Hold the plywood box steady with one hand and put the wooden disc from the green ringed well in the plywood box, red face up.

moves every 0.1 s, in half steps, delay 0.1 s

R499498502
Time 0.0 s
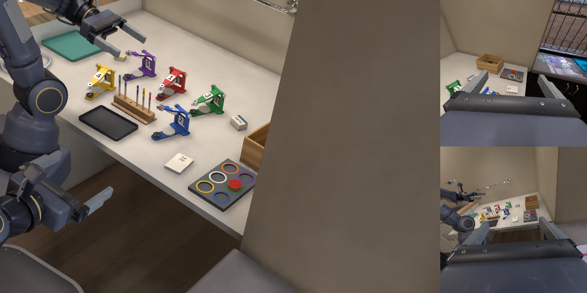C537 R459661433546516587585519452110e371615414 L463664567586525455455496411110e382609534

L512504501501500502500
L532512504503502503500
R498500499 L556520508505504505500
L578528510506504510460
L589532508507504512460
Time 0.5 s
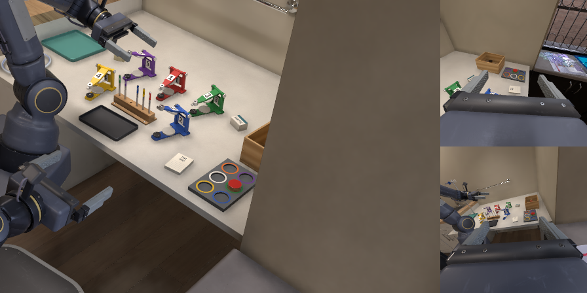C537 R459661432546516587585519452110e371615414 L472667568584529454453497412103e385608539

L593532509510504511460
L593532509510504511460
L595534510510504511473
L595534510510504511500
L596532510510504511500
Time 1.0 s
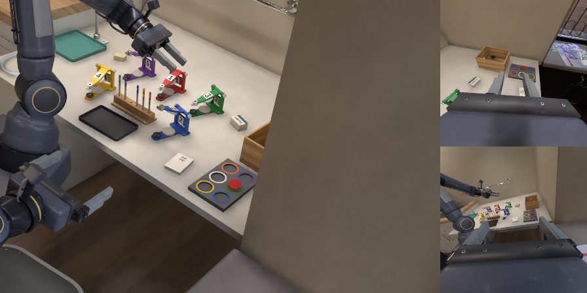C537 R459661433546516587585519452110e371615414 L501677570577543453448499415040e407607557

L592532511509504513500
R498498501 L594534512509504513500
L595532510508504510500
L593530509508504510500
L592532511510504511500
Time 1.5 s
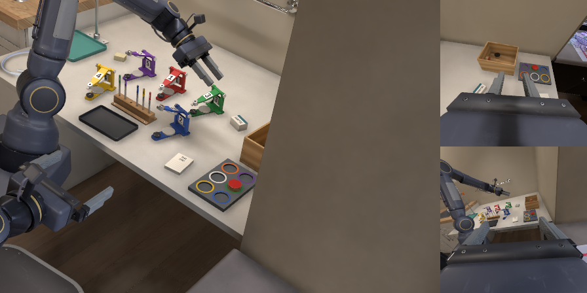C537 R459661433546516587585519452110e370615414 L527687573569555453444499417040e430612567

L592532511510504511500
L592530511510504511500
L592530511510504511500
L594532512510504511500
L595532510510506511500
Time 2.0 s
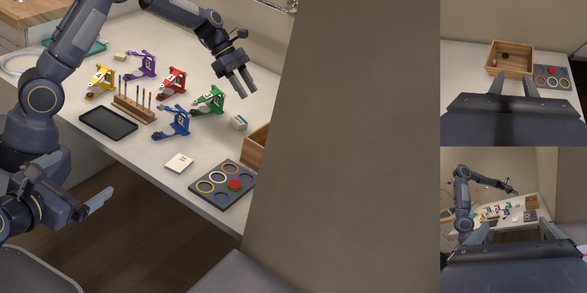C537 R459661433546516587585519451110e370615414 L550695576561565455440500420040e449621570

L592530511510504511500
L592530513510504511500
L584528511508504508500
L570524508507504506500
L552516507507502506500
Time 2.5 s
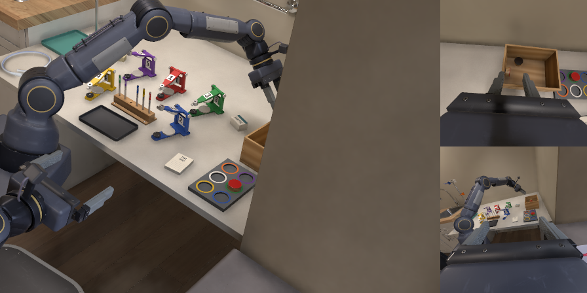C537 R459661433546516587585519451110e370615414 L575704578551575457436500423040e473644570

L540512506505500505500
L528508503503500503500
L514504502
hold
L498496499
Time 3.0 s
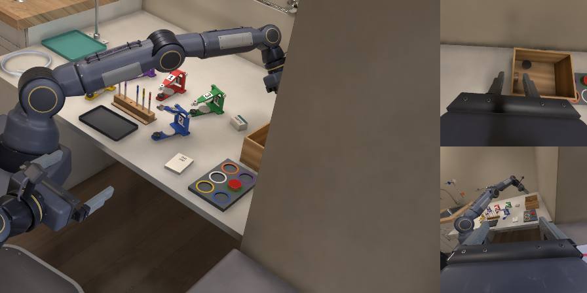C537 R459661433546516587585519452110e370615414 L583707579548578459435500424040e483666571

hold
L498498499
hold
hold
L499508496
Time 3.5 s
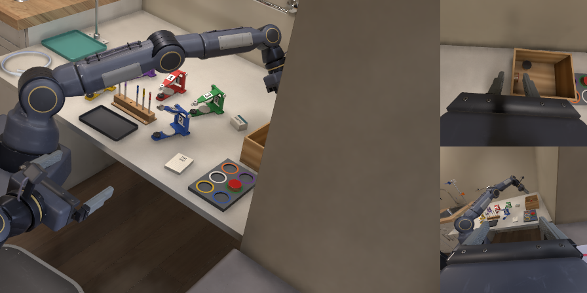C537 R459661433546516587585519452110e370615414 L583707580548578459436500424040e484666571

L504524493
L509538490
L511544490
L509542490
L504536493
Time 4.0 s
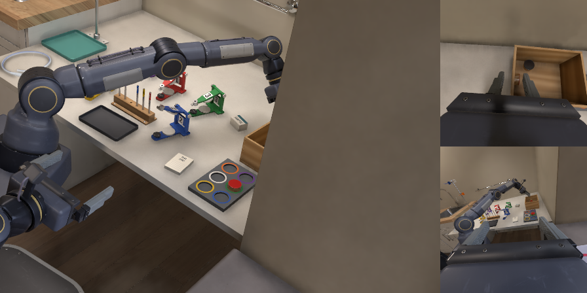C537 R459661433546516587585519452110e370615414 L586717577548578459435500424040e485673571

L503530495
L502522494500500500460
L501518496
L499508498
hold
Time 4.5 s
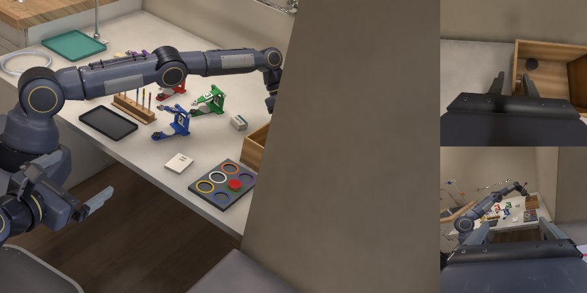C537 R459661433546516587585519452110e370615414 L587723576548578459436500424040e486677570

hold
hold
hold
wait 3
R499500502 L496496499
R506506516496500501500 L493478496
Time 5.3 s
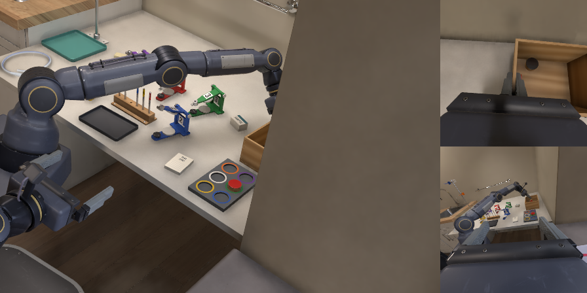C537 R459661433546516587585519452110e370615414 L587723576548578459435500424006e486677570

R512514532491502504500 L487458495
R520520551486502505500 L479438493
R526526560484502506460 L471438491
R529528563482504508460 L458450485
R528526559482504506460 L443468479
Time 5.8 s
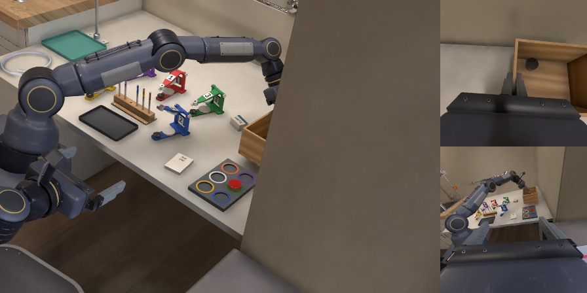C537 R464665443546525585584517449110e371614417 L584713575548578460436501423006e483662569

R528526561482504506460 L428480475
R531528566482504508460 L417492470498502501500
R533530573481504510467 L410498466
R534532575479504509500 L406500465
R535530573480504507500 L408498466
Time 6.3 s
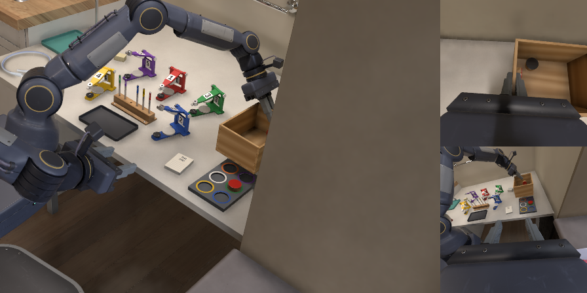C537 R473673462546543578581514444044e376612423 L565710568549577460435501424006e468635566

R535530573480504507500 L408498466
R534530569480504507500 L409498468
R533530571480504507500 L409500468
R533528571480504507500 L411498469
R533530573480504507500 L410498466
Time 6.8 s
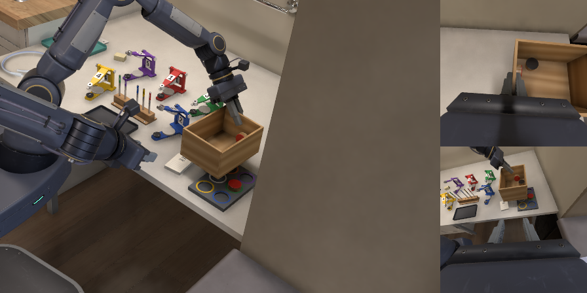C537 R483682482544561566579509439040e387612433 L541710559549577460435501424006e450620565

R533530573480504507500 L408498466
R533530571480504507500 L408498466
R529526563482504508500 L415498470499502502500
R522520551486502507500 L424498474
R517514537489502503500 L440498478
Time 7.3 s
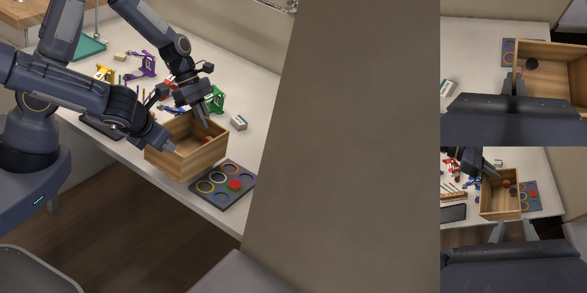C537 R493691503540576550576502435040e400616456 L515711550548578460435501424006e428611565

R513512528491502502500 L453498482
R507508520496502501500 L468498488
R503504511498502501500 L481498493
L490496497
L496496499498500501500
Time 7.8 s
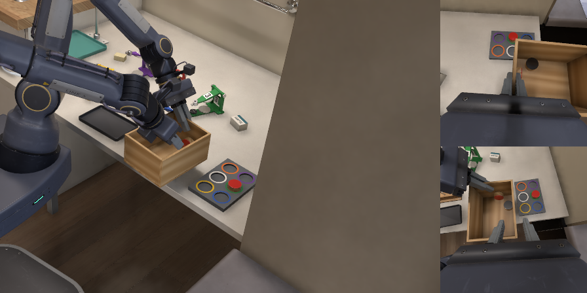C537 R496694509539580545575500434040e403618463 L506711546548578460435501424006e423610564

R498498499
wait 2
R496498499
L496496499
R494496498 L494496498
L494496498496500501500
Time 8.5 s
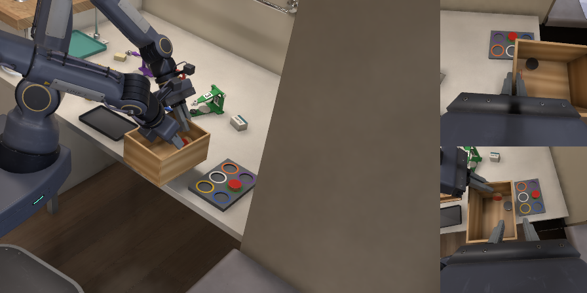C537 R497694509539580545575500434040e402618463 L506711546548578459435500424006e422610564

hold
R496498499
L498496499500500500500
R498500499
R501514502 L496496499
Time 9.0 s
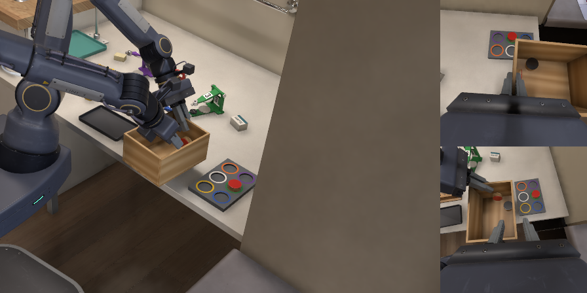C537 R496694509539580545575500434040e402618463 L506711546547578459435500424006e423610564

R504530507
R508542510
R508548510
R506542508
R504538507
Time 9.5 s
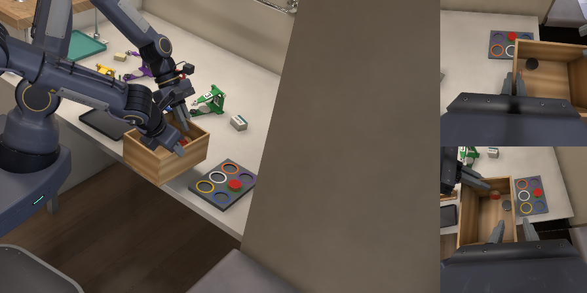C537 R498702511539580545575500434040e407622464 L506711546548578459435500424006e422610564

R503530505
R501524502501500498460
R499516502
R499506502
R498500501
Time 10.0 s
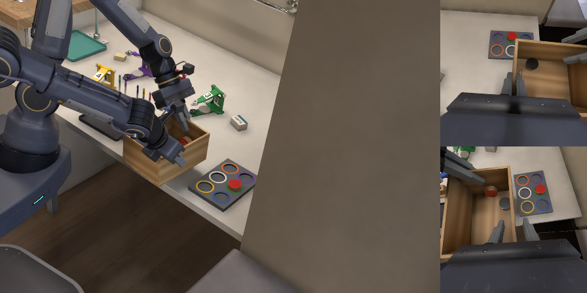C537 R500711512540580545575500434040e411625465 L506711546548578459435500424006e422610564

hold
hold
hold
hold
hold
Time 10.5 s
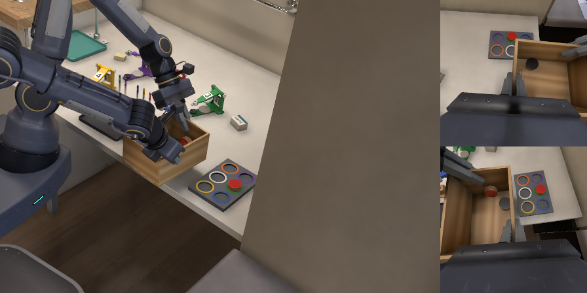C537 R500711513540580546576500434006e411625465 L506711546548578459434500424006e422610564

hold
hold
R498498499
hold
hold
L496498499500500500534
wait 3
L498498499
hold
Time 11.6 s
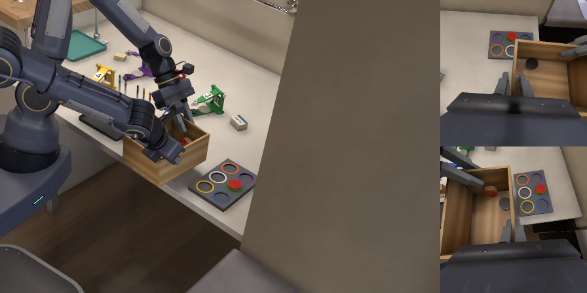C537 R500711512540580545575499434006e411625466 L506711546548578459434500424031e422610564

hold
hold
L496488501
L493466502
L493444502
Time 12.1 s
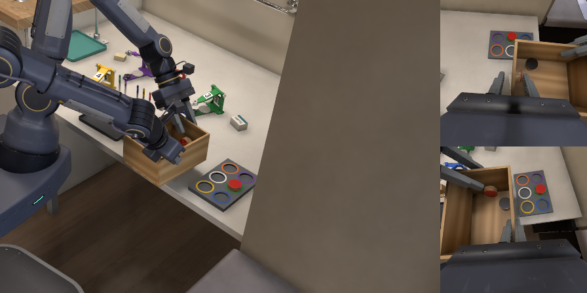C537 R500711513540580545575499434006e411625466 L506710546547578459435500424040e422610564

L493428502
L509436490503500505500
L539464469509498513500
L563490448514498516522
L573504440516498519500
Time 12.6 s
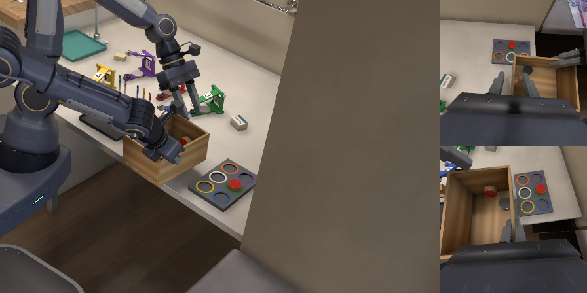C537 R500711513540580545575499434006e411625466 L511696543543582463435500424040e420609564

L573512440516496519500
L573520440516496519500
L566534445514498516500
L560552451513498514500
L549562461511498513500
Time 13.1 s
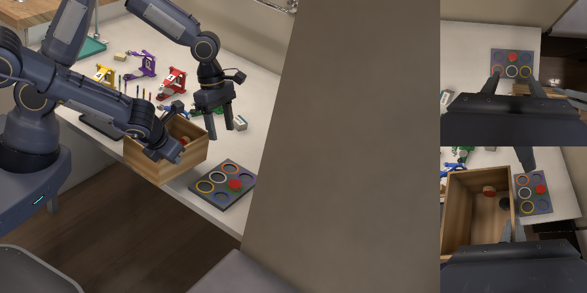C537 R500711513540580545575499434006e411625466 L529701529529593475436499423062e443615561

L537562468510498511500
L524552479507498506500
L514538485503498503500
L509524490
L503514495502500501500
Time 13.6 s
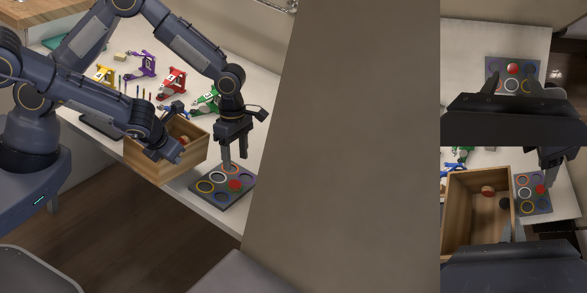C537 R500711512540580545575499434006e411625466 L539716521520596483438499422062e461624553

L501504498
hold
L498498499
hold
hold
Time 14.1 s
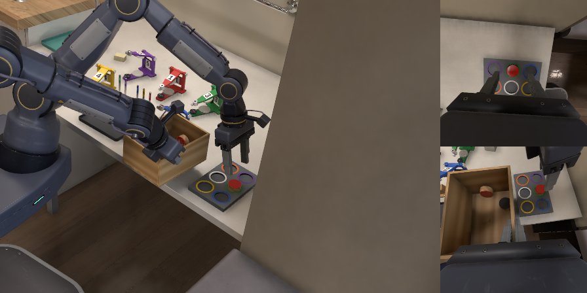C537 R500711513540580545575499434006e411625466 L540718520520597484438500422062e462625552

L498514499
L501532498
L502542499e522522502
L502542499e522522502
L501534498e519516499
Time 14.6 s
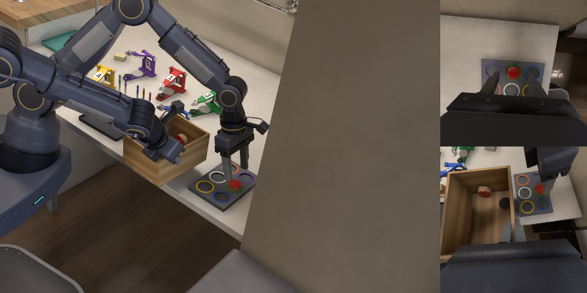C537 R500711512540580545575499434006e411625466 L541725520520597484438500422062e465628551

L499528498
L498522499
L498520499500500500460
L498512499500500500460
L498504499500500500460
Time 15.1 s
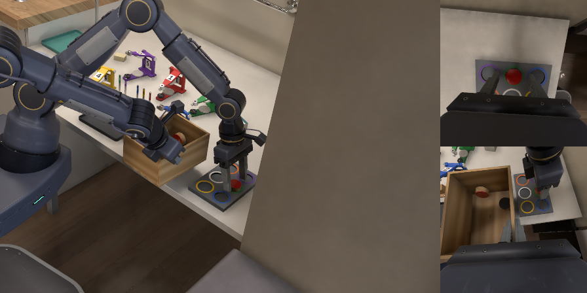C537 R500711513540580545575499434006e411625466 L542733520520597484438500422062e469631551

hold
L499498498501500498460
L498498499501500498464
hold
hold
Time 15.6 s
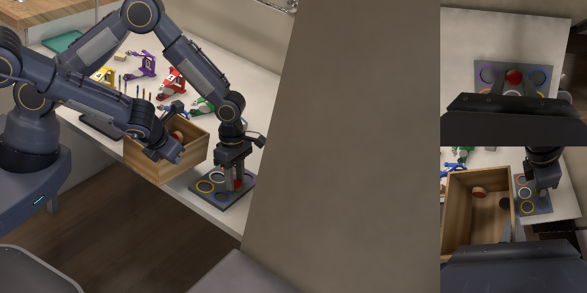C537 R500711512540580545575499434006e411625466 L542734520520597484438500422035e469631551

hold
hold
L496476499
L494452500
L489424501
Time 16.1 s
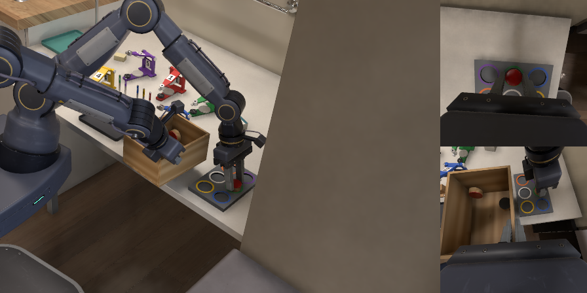C537 R500711513540580545575499434006e411625466 L542732520520597484438500422035e469631551

L487406503500502500500
L483396504
L478394505
L466396510500502500500
L450410518
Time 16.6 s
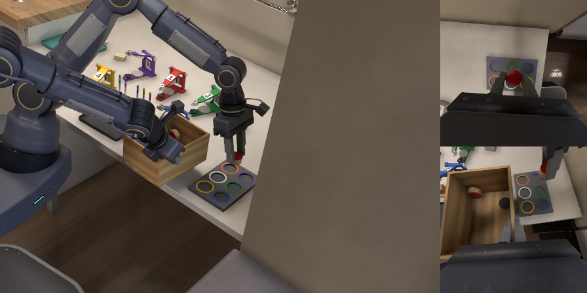C537 R500711513540580545575499434006e411625466 L538708521521596484437500422035e457621553

L427436527499502502500
L407464532499502502500
L398488534
L393498537500502500500
L395504537
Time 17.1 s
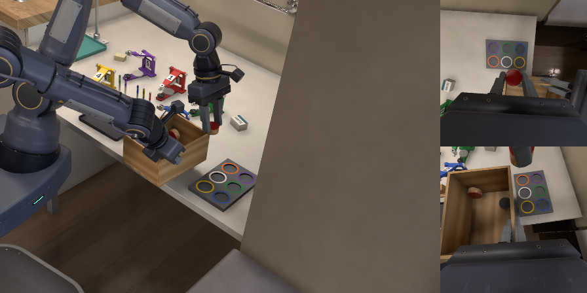C537 R500711513540580545575499434006e411625466 L518693528520596483436500423035e435612561

L398504536
L410504530501502502500
L423504528
L441504522
L455502513
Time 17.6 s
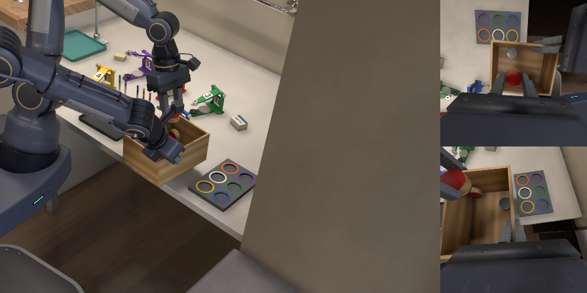C537 R500711513540580545575499434006e411625466 L491695538520597483435500424035e408610568

L473500508e474500495
L486498505
R498496499 L494498500
hold
hold
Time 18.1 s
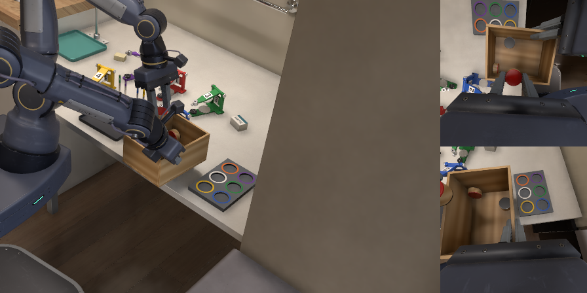C537 R500711513540580545575499434006e411625466 L486695539519597483435500424035e404610567

hold
L502520494
L509542490
L514558487
L514566485
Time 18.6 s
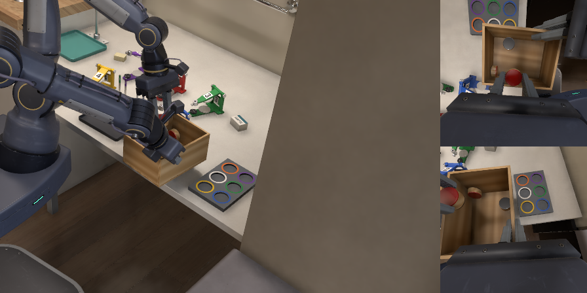C537 R500711513540580545575499434006e411625466 L488701538519597483435500424035e408609567

L514568485
L514560487
L511548490
L506534491
L502524492
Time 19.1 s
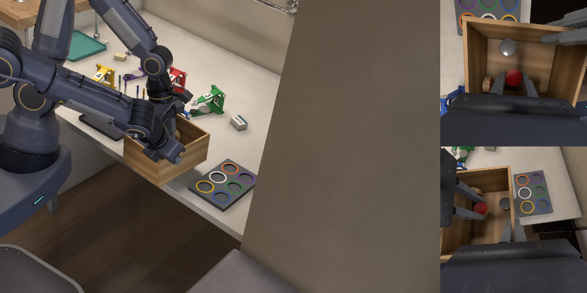C537 R500711513540580545575499434006e411625466 L492718535519597483435500424035e423610564

L502518494501502498515
L501512496
L501506498500500500500
hold
hold
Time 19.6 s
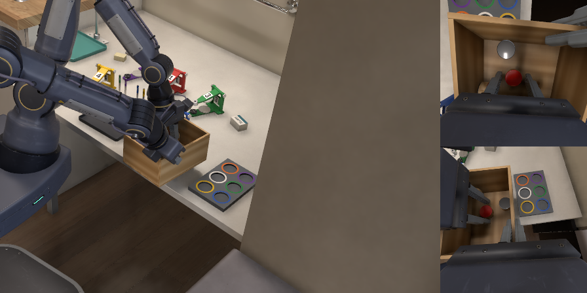C537 R500711513540580545575499434006e411625466 L493722534519597483434500425050e429611564

hold
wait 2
L493478504
L487456509
L482434512
L478420515
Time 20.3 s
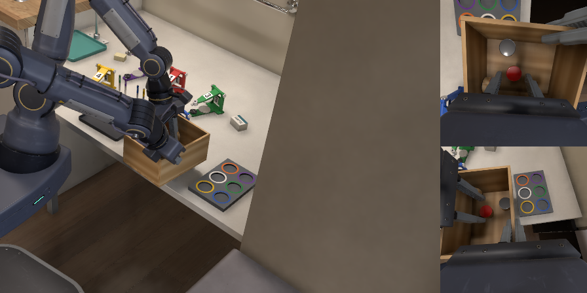C537 R500711513540580545575499434006e411625466 L491713536520597483434500425050e420610565

L479412519499500498500
L485412525495500495490
L505438528487500486500
L527468530481500479500
L538486528479500476500
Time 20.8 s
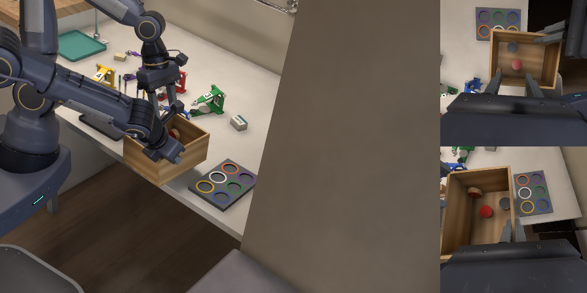C537 R500711513540580545575499434006e411625466 L490696542527593476434500425050e404610567

L541494527478500474500
L541502525477500476500
L540512523481500477500
L532532510488500482500
L522548495
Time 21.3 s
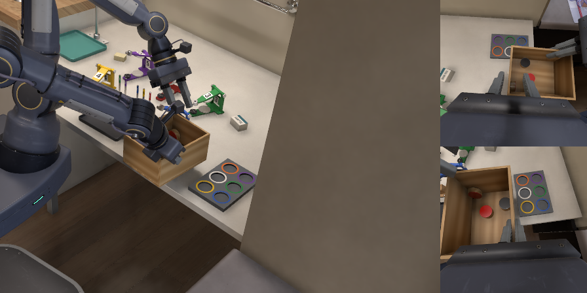C537 R500711513540580545575499434006e411625466 L502699548547578459434500425040e409610568

L515550489
L508542492
L504534493
L502526494501498498460
L499516496
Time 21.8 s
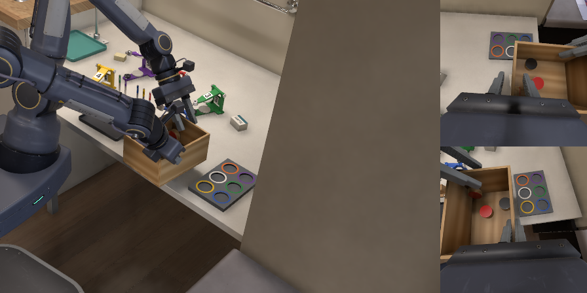C537 R500711513540580545575499434006e411625466 L506709547547578459434500425040e420610566

L499506498500500500500
L499502498
hold
hold
R498496501502500501500
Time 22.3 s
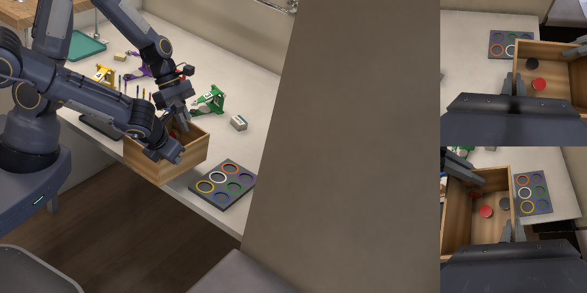C537 R500711512540580545576499435006e411625465 L506712546547578459435500424006e423610565

hold
hold
R498496499502500501534
hold
hold
R496498499
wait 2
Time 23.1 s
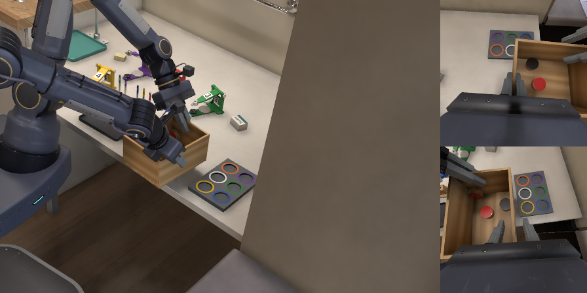C537 R500711513539580546576500435040e411625465 L506712546548578459434501425006e423610565

R496496499
R494478498
R493458496
R492440492
R489434487 L500496500
R480434472 L519494507
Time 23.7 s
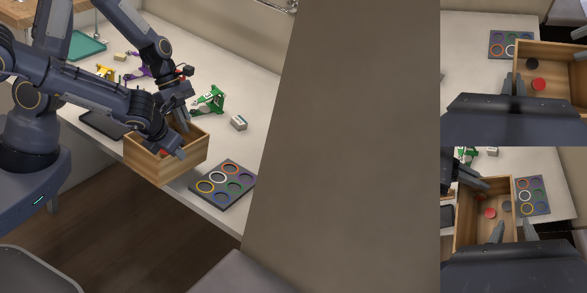C537 R499701511540580546576500435040e406621464 L506712546548578459434501425006e423610564

R471440453 L541494517
R463450437 L564496523498500499500
R456462429 L577494528
R460466432 L587494531
R465472443 L587494533497498497500
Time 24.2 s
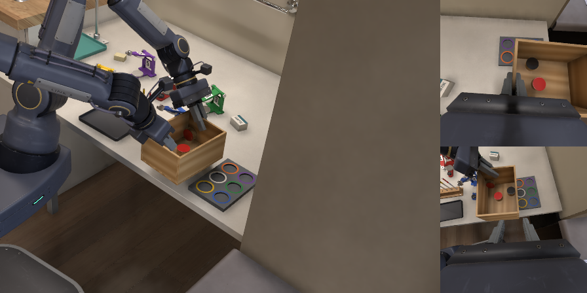C537 R491688498540580546576500435040e396614456 L520711551548578459434500425006e436612560

R473480460 L585492532
R480486472 L585490532e575538482
R489492485 L587492531
L589494531499498498500
L587494531
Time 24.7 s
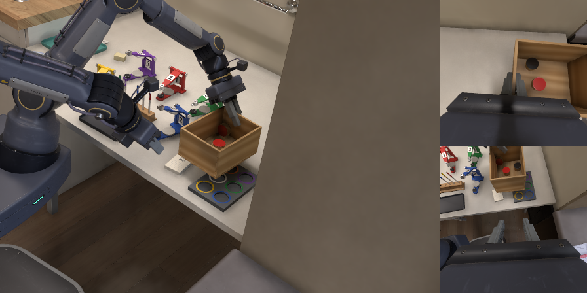C537 R485683488539580546576500435040e389611450 L547710561548577458435500424006e461625555

L587492533
L585492530497500497500
L587492531
L585492532
L579496529499498498500
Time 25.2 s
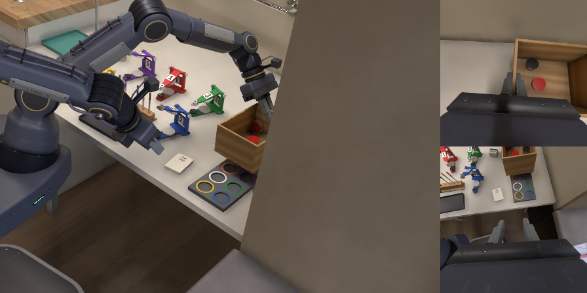C537 R485683488539580546576500435040e389611450 L572710570549576457435500424006e478645559

L564510523
L551528519500498500500
L534540513
L517542506502500501500
L506532502502500501500
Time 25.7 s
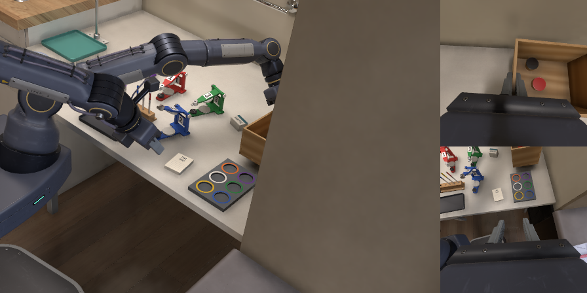C537 R486684488539580546576500435040e389611450 L586716575549576458435500424006e486667566

L500526500501500502534
L496516499
L494506498499500502500
hold
hold
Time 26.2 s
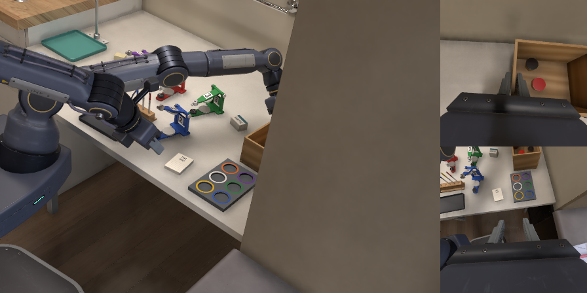C537 R485683488539580546576500435040e389611450 L587723576548578459435500424027e487676568

L496500499
hold
hold
hold
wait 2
L494496498
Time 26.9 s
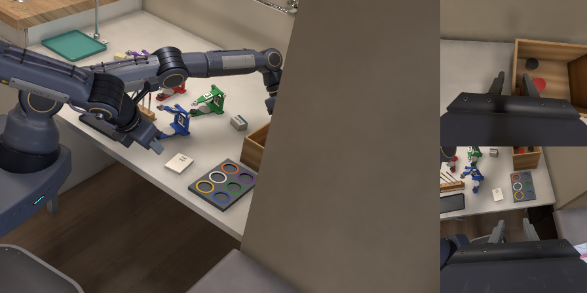C537 R485683488539580546576500435040e389611450 L587723576548578459435500424040e487676568

hold
hold
hold
L494474500
L491448504
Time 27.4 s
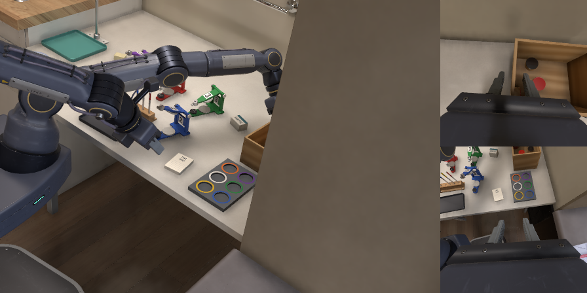C537 R486684488539580546576500435040e389611450 L587722576548578459435500424040e487674568

L486428505
L482426506
L472422503
L461424500
L453426498
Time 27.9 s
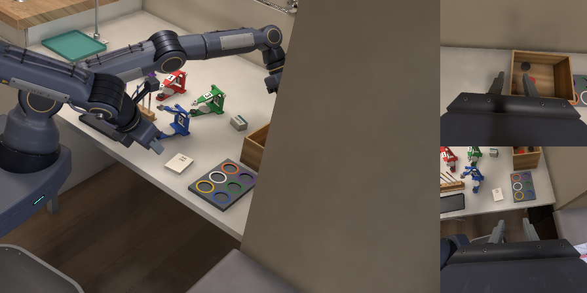C537 R485683488539580546576500435040e389611450 L582702577548578459435500424040e483659566

L449432499
L455448499e474440481
L467462500e483464485
L482478499
hold
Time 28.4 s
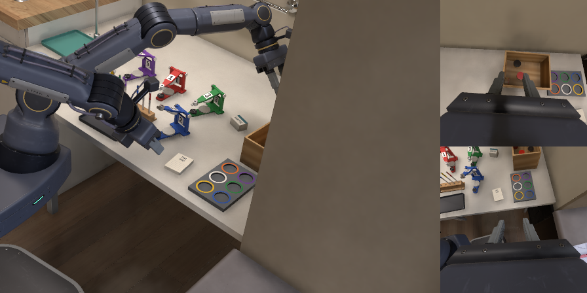C537 R485683488539580546576500435040e389611450 L572690577548578459435500424040e476644562

hold
hold
hold
hold
hold
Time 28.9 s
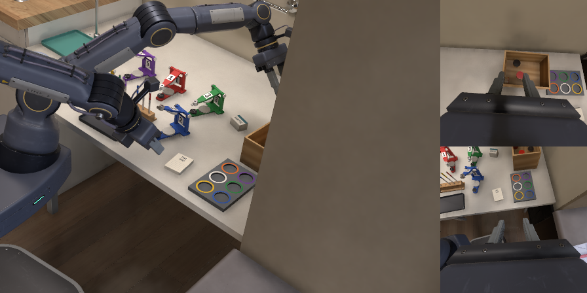C537 R485683488539580546576500435040e389611450 L572690577548578459435500424040e476643561

hold
hold
hold
hold
hold
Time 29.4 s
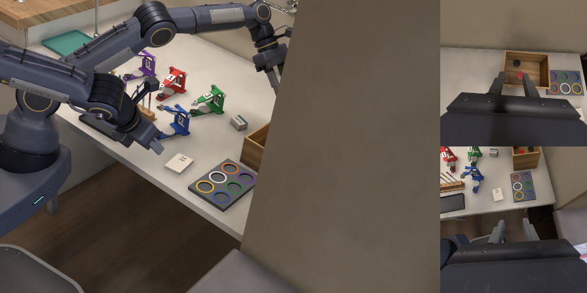C537 R485683488539580546576500435040e389611450 L572690577548578459435500424040e476643561

done
